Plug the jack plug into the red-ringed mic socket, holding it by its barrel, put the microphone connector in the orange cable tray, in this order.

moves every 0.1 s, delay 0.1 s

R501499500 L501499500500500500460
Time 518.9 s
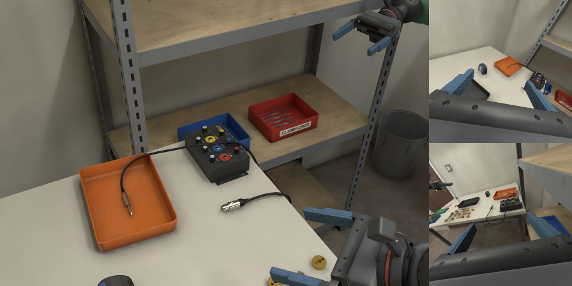C540 R595644534421523443442505582110e764639567 L531632361419531549550495586110e690659359

L496500505498501499460
L488501514495503497460
L478504524492505494460
L471507533490506491460
L467507537488507490474
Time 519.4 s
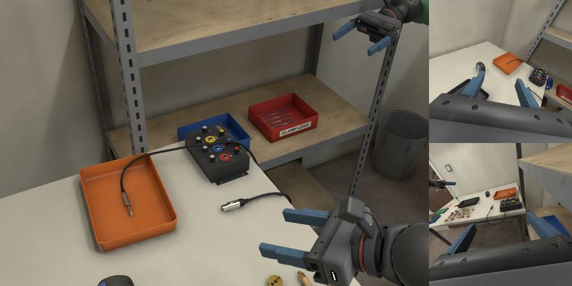C540 R595644534421524443442505582110e764639567 L522634371425542551556500583046e679658356

L467507537488507490500
L467507537488507490500
L468506536488507490500
L467505537487508490500
L468506536488508490500
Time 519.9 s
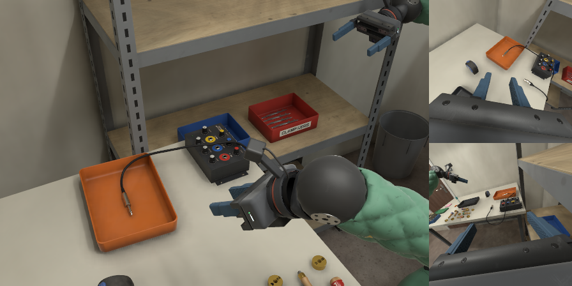C540 R595644534421524443442505582110e764639567 L505638389440564548566506575040e657654354

L467506537488507490500
L467506537488507490500e441477510
L468505536488507490500
L468505535488507490500
L468505535488507491500
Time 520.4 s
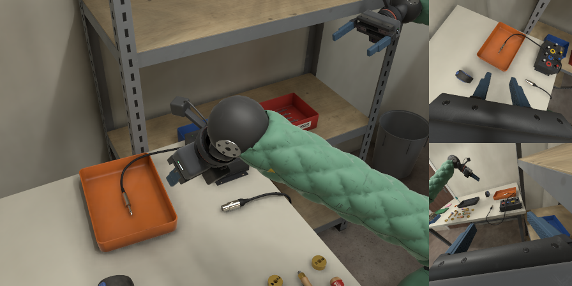C540 R595644534421524443442505582110e764639567 L485643410462585537578508563040e621640361

L468504535488508491500
L468504536488508490500
L467504535487507490500
L467504536487507491500
L467503535488507491500
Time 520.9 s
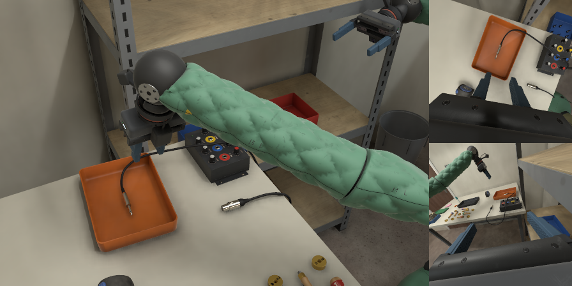C540 R595644534421524443442505582110e765639567 L469647428480596522586506551040e599626374

L469503534489507491500e449444546
L471503531489507492500
L474502526490506493500
L480500520492504494500
L488499513495503497500
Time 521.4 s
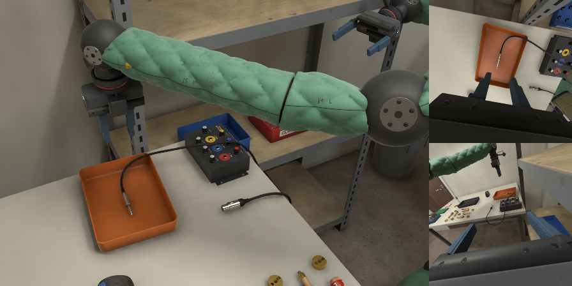C540 R595644534421523443442505582110e765639567 L452650444498600503592501539040e575598397

L496498506
hold
R501498497
L502499498
hold
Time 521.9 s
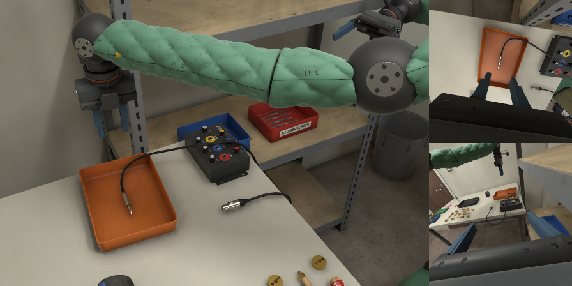C540 R595644534421523443442505582110e765639567 L450649447500600500593500537040e570589405

R501499500
L503497498
hold
hold
hold
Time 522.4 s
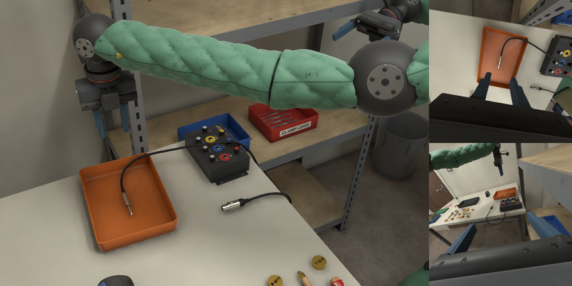C540 R595644534421523443442505582110e765639567 L450649447500600500593500537040e571590405

R501498499
hold
R501500499 L502500499
R501505499e493509501 L502504499e494493509
R501512499e493517501 L502511498e494501509
R501518499e493522502 L502517498e495507509
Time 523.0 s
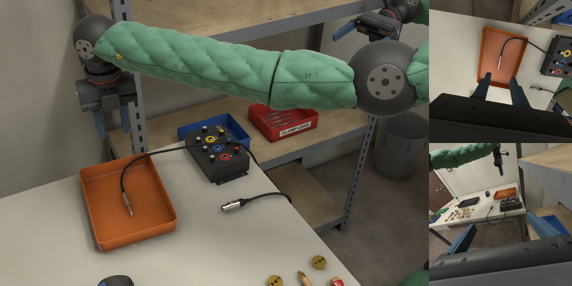C540 R595645534421523443442505582110e765639567 L450651447500600500593500537040e571590405

R500522499e494523501 L502522499e495508510
R501524499e494523500 L502523499500500500500e495507511
R501522499e494523500 L503521499e495508510
R501518499e494523502 L503518499e495509509
R501517499e494523502 L502517498e495509509
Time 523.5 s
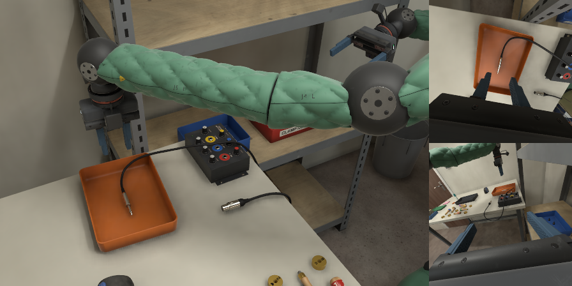C540 R595658534421523443442505582110e765650566 L450662447500600500593500537040e571600405

R501518499e494523502 L502518498e495509510
R501520499e494523501 L502520499e495509510
R501518499e494523502 L502518499e495508509
R501518499e494523502 L502517499e495509508
R501519499e494523502 L502519498e495510509
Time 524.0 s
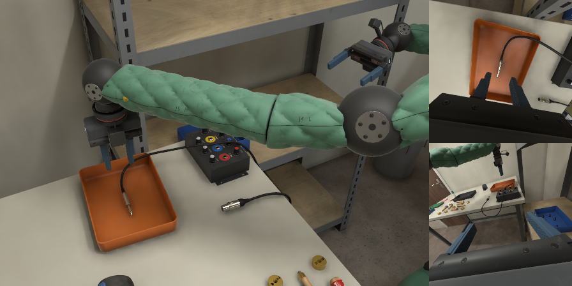C540 R595668534421523443442505582110e765661566 L450673447500600500593500537040e570611405

R501521499e494524501 L502521498e496510509
R501519499e494523501 L502518499e495509509
R501519499e494523501 L502517499e495509509
R501518499e494523502 L502518499e496510509
R501515499e494522503 L502515499e496510508
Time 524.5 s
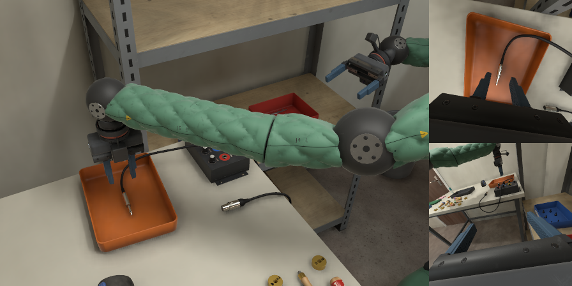C540 R595679534421523443442505582110e765672566 L450684447500600500593500537040e570622405

R501509499e494519504 L502510499e495507507
R501503499
hold
R501499498
hold
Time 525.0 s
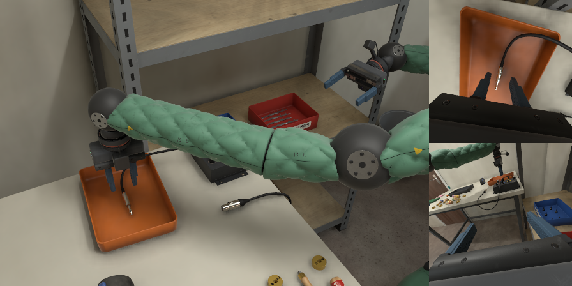C540 R595684534421523443442505582110e765679567 L450689447500600500593500537040e570629405

hold
L501507499500500500488
L501516498
L502520498
L502519498
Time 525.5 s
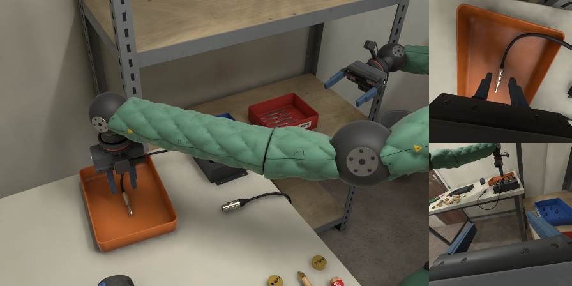C540 R595684534421523443442505582110e765679567 L450693447500600500593500537028e570628406

L502515499
L502510499
L502503499
hold
hold
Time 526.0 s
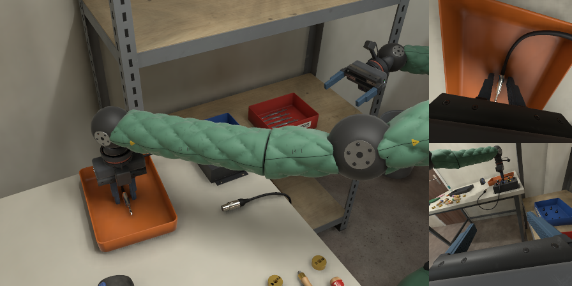C540 R595684534421523443442505582110e765679567 L450701447500600500593500537028e570627409

hold
L503498499500499500472
hold
hold
hold
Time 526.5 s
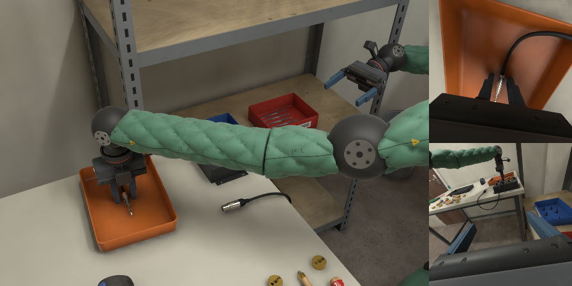C540 R595684534421523443442505582110e765679567 L450700447500600500592500538014e570627409

hold
hold
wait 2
L502487498
L503473499501500500500
L506459501503499502500
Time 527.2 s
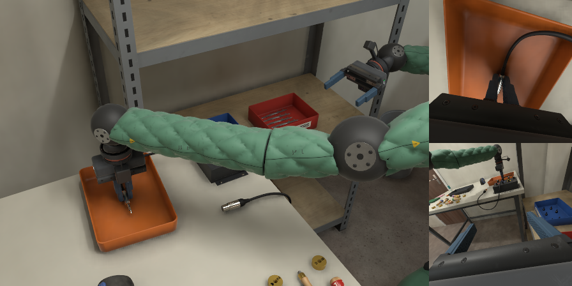C540 R595684534421523443442505582110e765679567 L450695447500600500592500538011e570629407

L511455504506498504500
L516463506509497507500
L520477510512496509500e521536480
L523488511514495510500
L523492511515495511500
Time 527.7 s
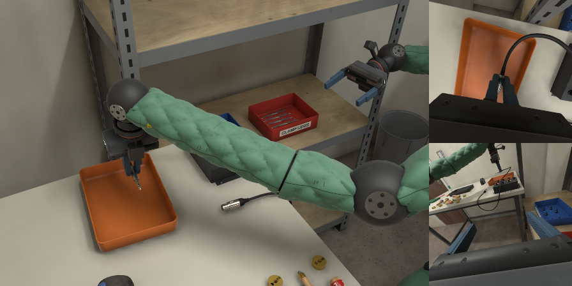C540 R595684534421523443442505582110e765679567 L457680450488598514590505543011e578643396

L523494511515495511500
L522493511514495511500
L523493511514495511500
L523492511514495511500
L523492511515495511500
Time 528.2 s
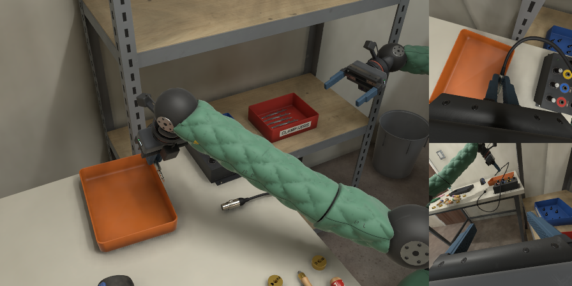C540 R595684534421523443442505581110e765679567 L469677456466587536584511553011e596665390

L522492511514495511500e535528500
L523492510514495511500
L523491510514495511500
L523492510515496512500
L523491510514495512500
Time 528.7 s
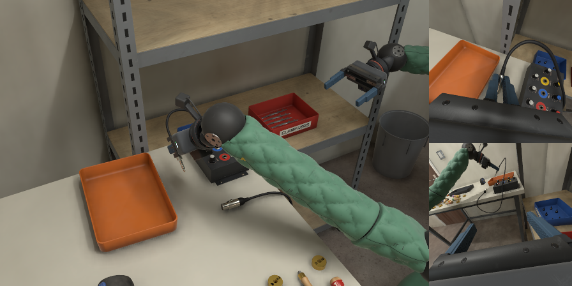C540 R595684534421523443442505582110e765679567 L481672462447567551576512564011e617681390

L523491508514495511500
L523491509514495511500e539519511
L523491508514495511500e539517511
L524490509514495511500e540516514
L523490508514495512500
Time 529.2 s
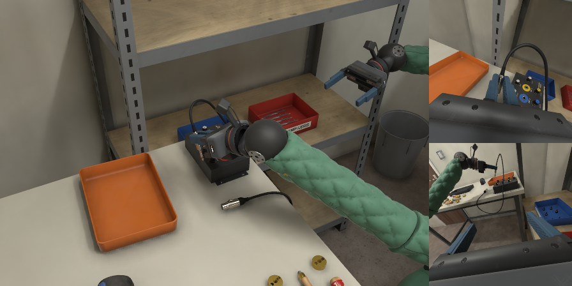C540 R595684534421523443442505582110e764679567 L493668467430540559568509573011e639693395

L523490508514495512500
L524490508514495511500
L524491507514495511500
L522499506513496511500
L519508505511496509500
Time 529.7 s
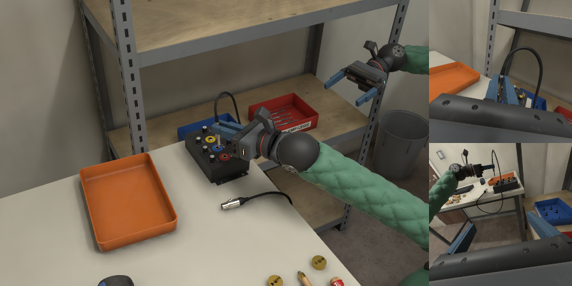C540 R595684534421523443442505582110e764679567 L505664472420510559559503580011e661700402

L512517502507498506500
L506520501e504502483
L501513499501500501500e498500489
Le498500497
hold
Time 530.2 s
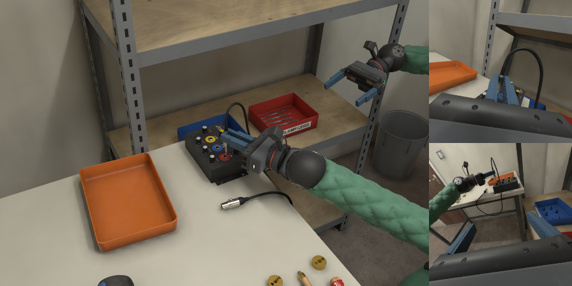C540 R595684534421524443442505582110e764679567 L509671473418499557557501582011e669701397

hold
hold
hold
hold
hold
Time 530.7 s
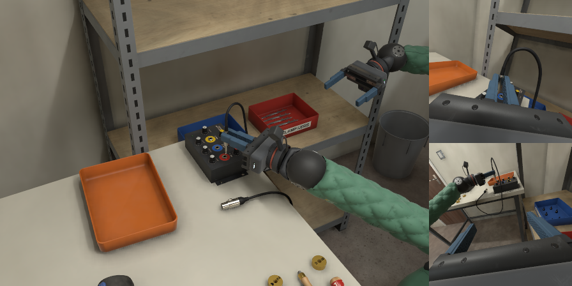C540 R595684534421523443442505582110e764679567 L509671473418499557557501582011e669701397

hold
hold
hold
L500498500
hold
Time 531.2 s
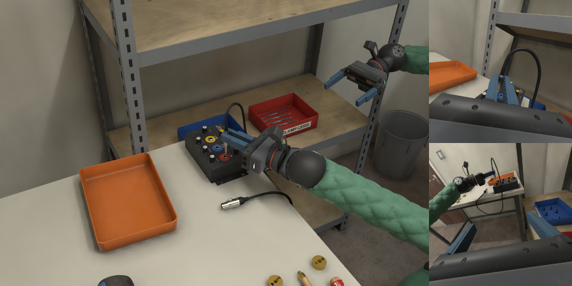C540 R595684534421523443442505582110e764679567 L509671473418499557557501582011e669701397

hold
L501498499
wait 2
L500501499500500499500
L500503500
L500504500
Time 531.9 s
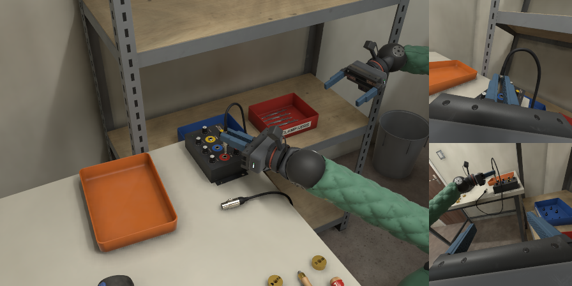C540 R595684534421523443442505582110e764679567 L509672473418500557557500582011e669701398

L500504500
L500504499
L501504499
L501504499
L501504499
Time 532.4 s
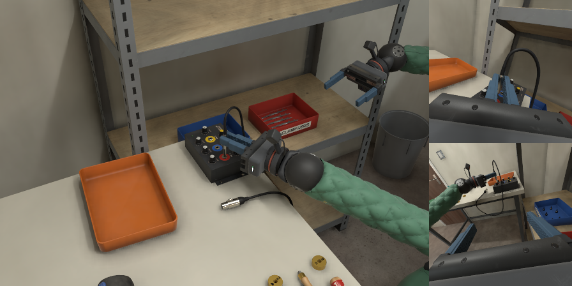C540 R595684534421523443442505582110e764679567 L509675474418500557557500582011e668701397

L501505499e498499496
L501504499e498499497
L501504499e497500497
L501505499e497500497
L501506499e498500498
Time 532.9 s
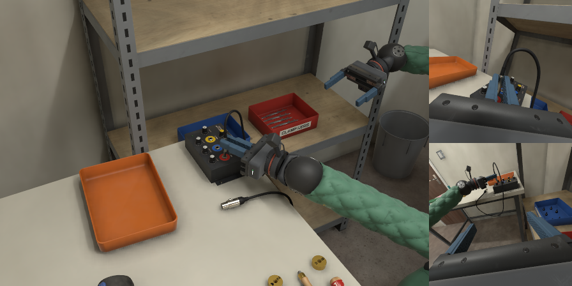C540 R595684534421523443442505582110e764679567 L509677474418499557557500582011e668701395

L500507499500500499500e498500498
L500507499e498500498
L501506499e498500498
L501508499e499500498
L501510499e499500499
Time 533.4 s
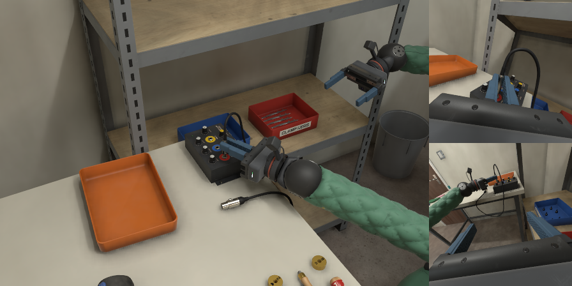C540 R595684534421523443442505582110e764679567 L509679474418499557557500582011e667701392

L501511499e500500499
L501509499e500500499
L501507499
hold
hold
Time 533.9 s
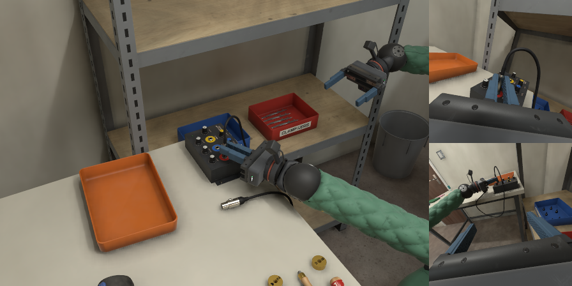C540 R595684534421523443442505582110e764679567 L509682474418499557557500582012e667701391

L501505499
hold
L501506499
hold
hold
L501502499
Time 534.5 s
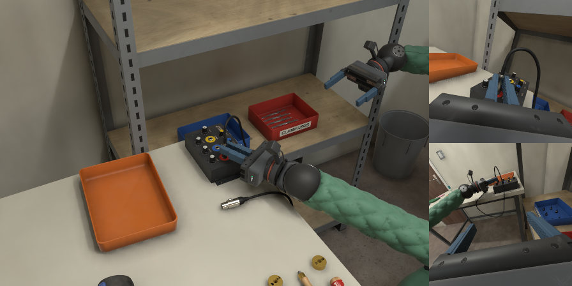C540 R595684534421523443442505582110e764679567 L509682474418499557557500582012e667701390

L501498499
hold
hold
hold
L501496498
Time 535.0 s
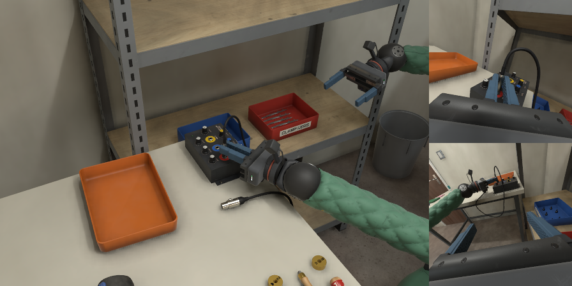C540 R595684534421524443442505582110e764679567 L509682474418500557557500582012e668701392

hold
L501495498
hold
hold
L501498499
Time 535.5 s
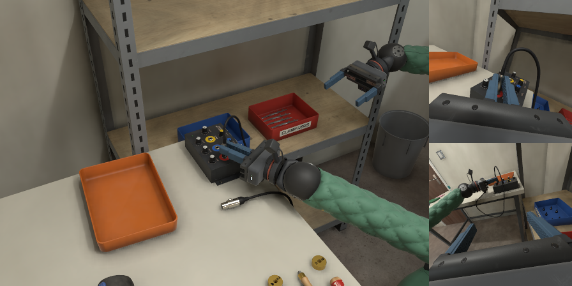C540 R595684534421524443442505582110e764679567 L509682474418501557557500582012e668701393

hold
L501498499500500500500
hold
hold
hold
hold
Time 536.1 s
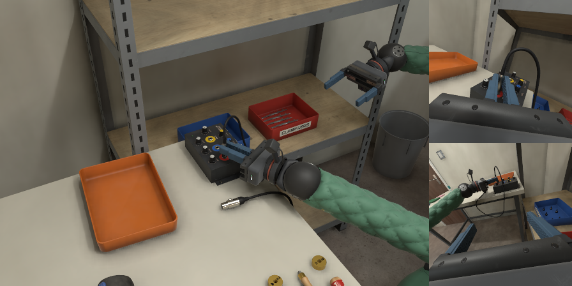C540 R595684534421523443442505582110e764679567 L509682474418501557557500582012e668701393

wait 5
L501498499500500500524
hold
L501499499
hold
hold
hold
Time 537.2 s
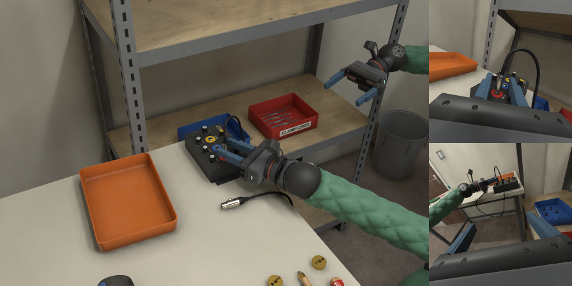C540 R595684534421523443442505582110e764679567 L509682474418501557557500582036e668701393

L510491492501500501500
L519484486500500501500
R501498499 L522483484495502501500
L519486487490505501500
L511493489486507502500
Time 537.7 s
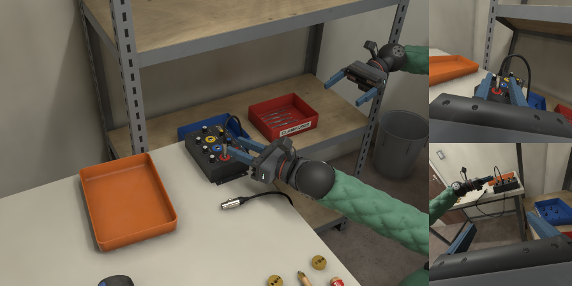C540 R595684534421523443442505582110e764679567 L516676469419503559559504581036e674702391

L504498493484508502500e480495465
L501499496484508502500e476493466
L502499496483508502500e476492468
L503500496483508502500
L503498496483508502500
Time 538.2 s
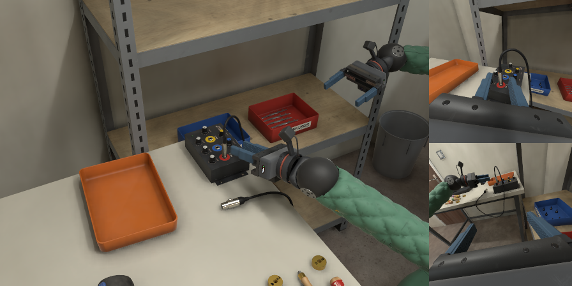C540 R595684534421524443442505582110e764679567 L518676466427519566568529567036e666700375

L503499495484508502500
L503499495483509501500
L502500494483509501500
L502499494483508502500e471485473
L503500495483508502500
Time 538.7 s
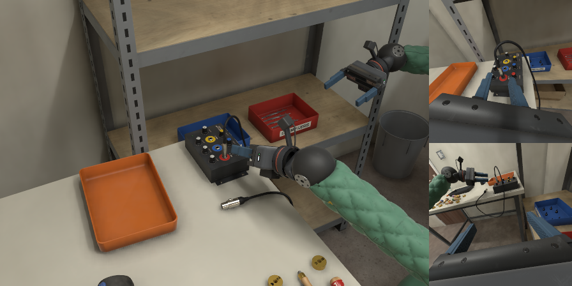C540 R595684534421524443442505582110e764679567 L519677464437539567576550541036e651693357

L502498494483508502500
L502499494483508501500
L502499493483508502500
L502499493483508502500
L503500494483508501500e473481484
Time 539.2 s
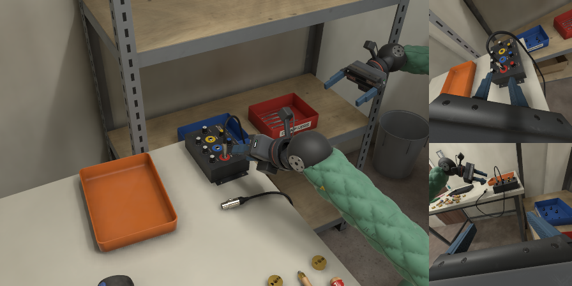C540 R595684534421523443442505582110e764679567 L520677461445558560578562512036e638685347

L502499493483508501500
L501498492483508502500
L502499493484508502500
L502499493484508501500
L502498492483508501500
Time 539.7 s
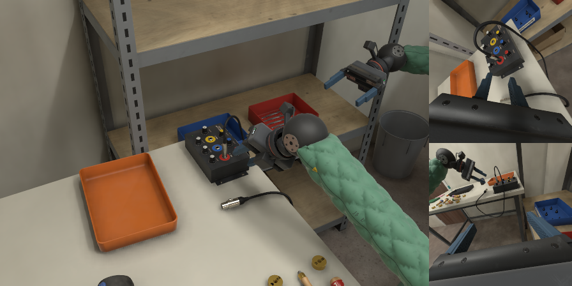C540 R595684534421524443442505582110e764679567 L520677458450571549575564484036e628677341

L502498493483508502500
L502498493483508502500e476482495
L502498492483508501500
L501498492483508501500
L501498492483508502500
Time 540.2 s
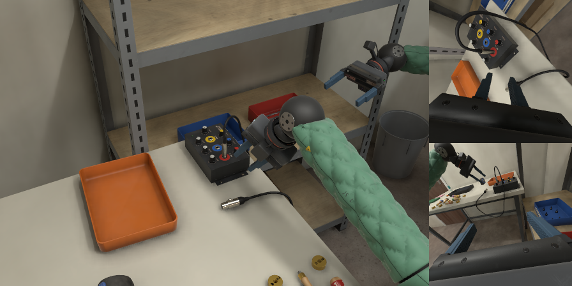C540 R595684534421524443442505582110e764679567 L521677454454583532569556454036e617668338

L501497492483508502500
L502497492483508502500
L501497493483507502500
L501497493484507501500e481484502
L501497492483508501500
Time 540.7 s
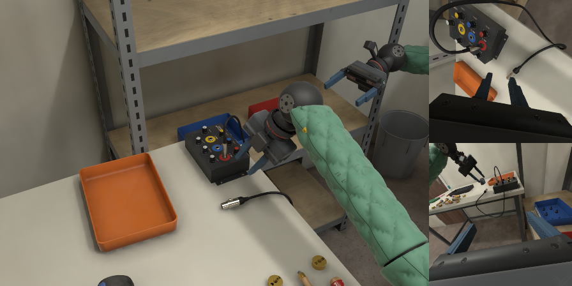C540 R595684534421524443442505582110e764679567 L521676450453588511559540430036e607660338

L501497491483508502500
L501497492483508502500
L501496492483508502500
L500497492483508502500
L499501492484507502500e486486504
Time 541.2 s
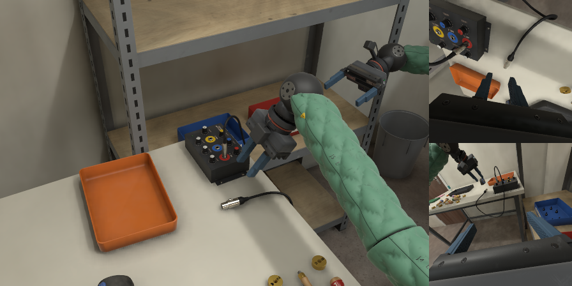C540 R595684534421523443442505582110e764679567 L521675446450586491546517413036e599652338

L495514491486506501500e490491503
L492527491489505501500e496498503
L491531493e501503503
L493524495498501500500
L497512497
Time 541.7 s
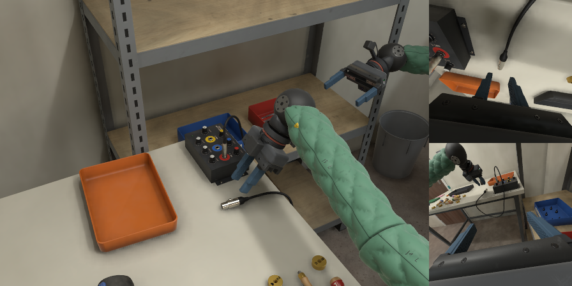C540 R595684534421524443442505582110e764679567 L517687443448582479538500407036e596649339

L500504499
hold
hold
L500506499500500501511
L498514499
L497519499
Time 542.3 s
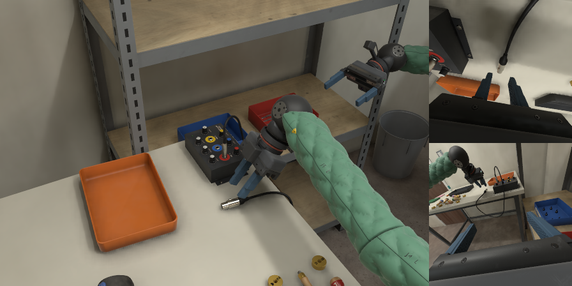C540 R595684534421523443442505582110e764679567 L516690443447582479538500407039e596650339

L497517499
L498515499500501501500
L498511498
L499506498
hold
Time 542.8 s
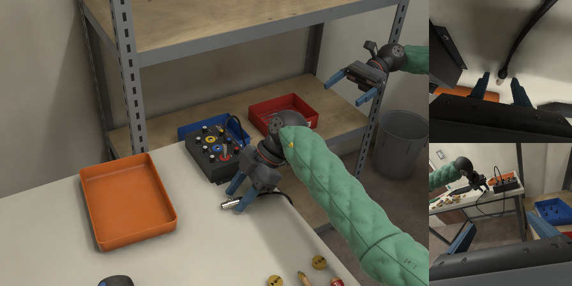C540 R595684534421523443442505582110e764679567 L514699442446582479537500407047e599653340

hold
hold
L501498499500500500460
L501498499500500500460
L501499499500500500460
L501499500500500500477
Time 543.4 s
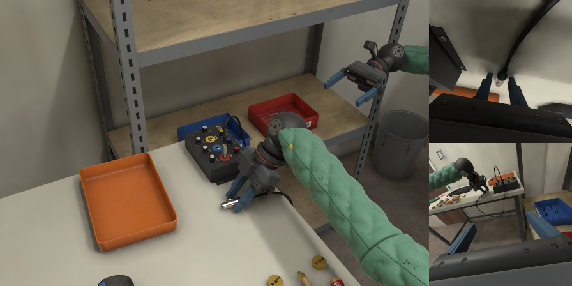C540 R595684534421523443442505582110e764679567 L514699442446582479537500407023e599653340

Le497498502
hold
hold
hold
L500487499
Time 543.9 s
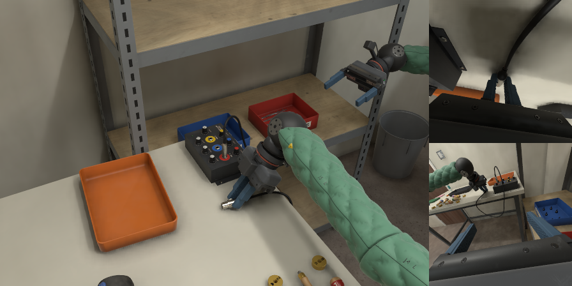C540 R595684534421523443442505582110e764679567 L514699442446582479537500407017e598652340

L499473499
L493460499e488486500
L484458499500501500500e484483502
L470464499500502500500e482482507
L459477499500503500500e482484511
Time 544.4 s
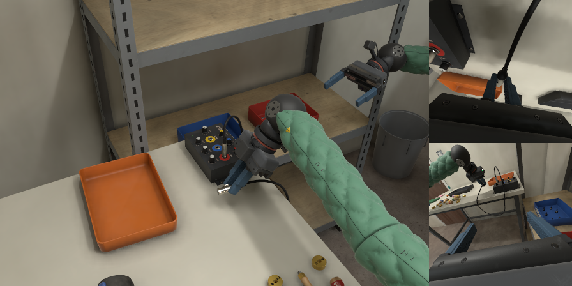C540 R595684534421523443442505582110e764679567 L509683442446582480536500407017e592645341

L451488499500504500500e483486514
L448495499501505500500e483489517
L449498500501505500500e484489518
L449498499500504501500e484489521
L449497499500504501500e483488523
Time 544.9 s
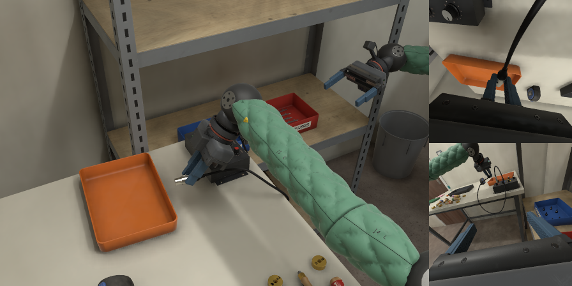C540 R595684534421524443442505582110e764679567 L485680442446582483529500404017e585640347

L448498499501505501500e482488526
L449498499501505501500e483488528
L449498500500504501500e483487532
L450501500500504500500e483487535
L455506499500504500500e485489535
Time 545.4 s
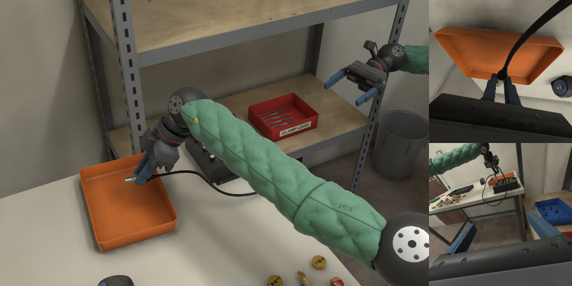C540 R595684534421524443442505582110e765679567 L454680443444582488522500402017e575631362

L471512499e491494528
L488516499
L498511498
hold
hold
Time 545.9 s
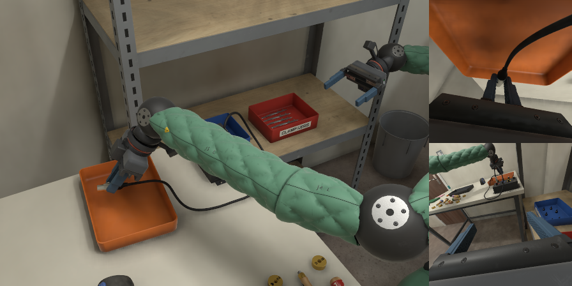C540 R595684534421524443442505582110e765679567 L443686442444582489519500402017e573631369

hold
hold
L500508500
L500516500500501501500
L501521500
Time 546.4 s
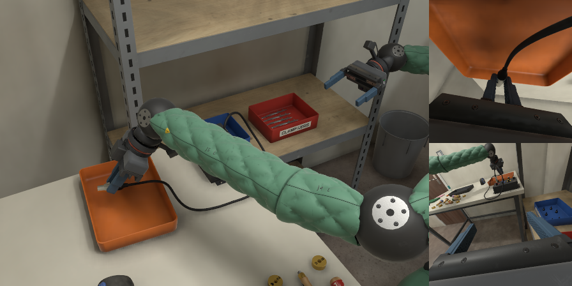C540 R595684534421523443442505582110e765679567 L443687443444582489519500402017e573631369

L501521498
L501518499
L501513499
L501505500
hold
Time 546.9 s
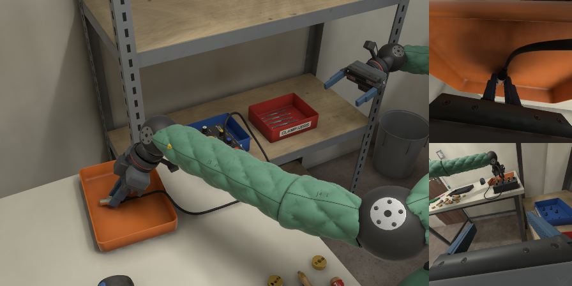C540 R595684534421523443442505582110e765679567 L443698443443582490518500402017e575635372

hold
L501499499501500500529
hold
hold
hold
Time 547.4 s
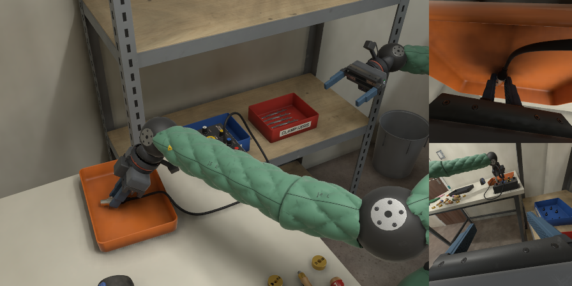C540 R595684534421523443442505582110e765679567 L443698443443582490518501402030e575635372

hold
hold
L502496499
L504488499
L507479499
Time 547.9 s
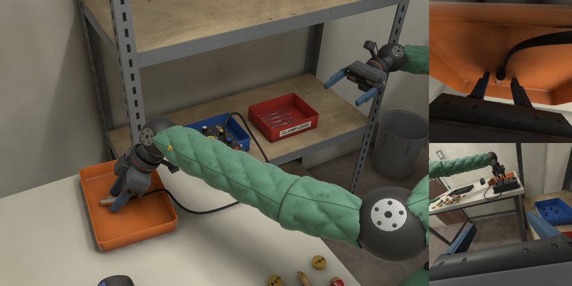C540 R595684534421523443442505582110e765679567 L444698443443582490518501402046e575635372

L509471500e496491493
L511467500
L510464501500500499500
L510463500
L508460500
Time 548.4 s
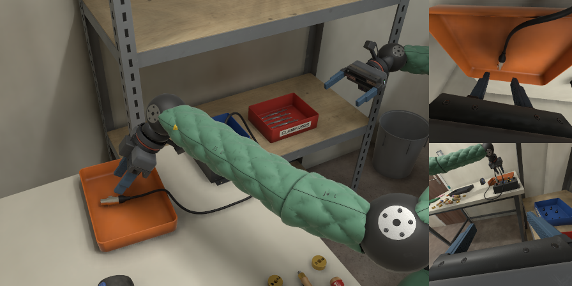C540 R595684534421523443442505582110e765679567 L449680443444582490518500402046e574631364

L507458500e493486496
L505456500e492483497
L503456499e492483499
L502466499
L501476499
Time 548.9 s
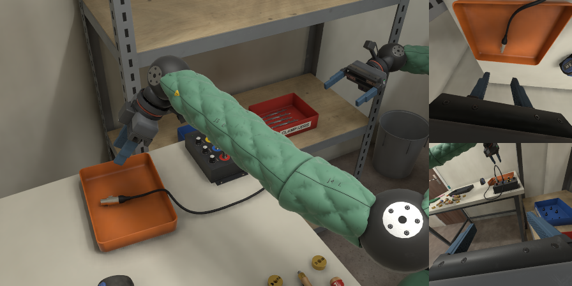C540 R595684534421523443442505582110e765679567 L451660444444582490518500402046e572624360

L502487499
hold
L501498499
hold
hold
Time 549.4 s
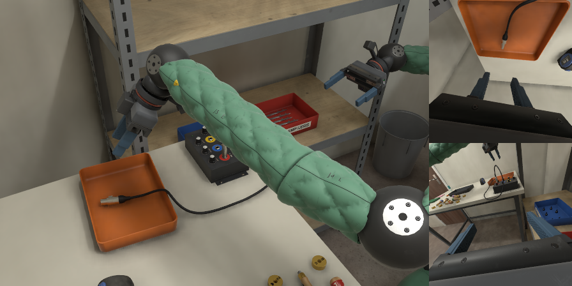C540 R595684534421523443442505582110e765679567 L451656444444582490518500402046e571622360

hold
hold
hold
hold
hold
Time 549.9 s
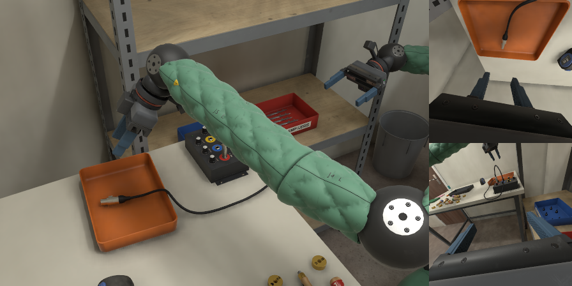C540 R595684534421523443442505582110e765679567 L451656444444582490518500402046e571622360

done
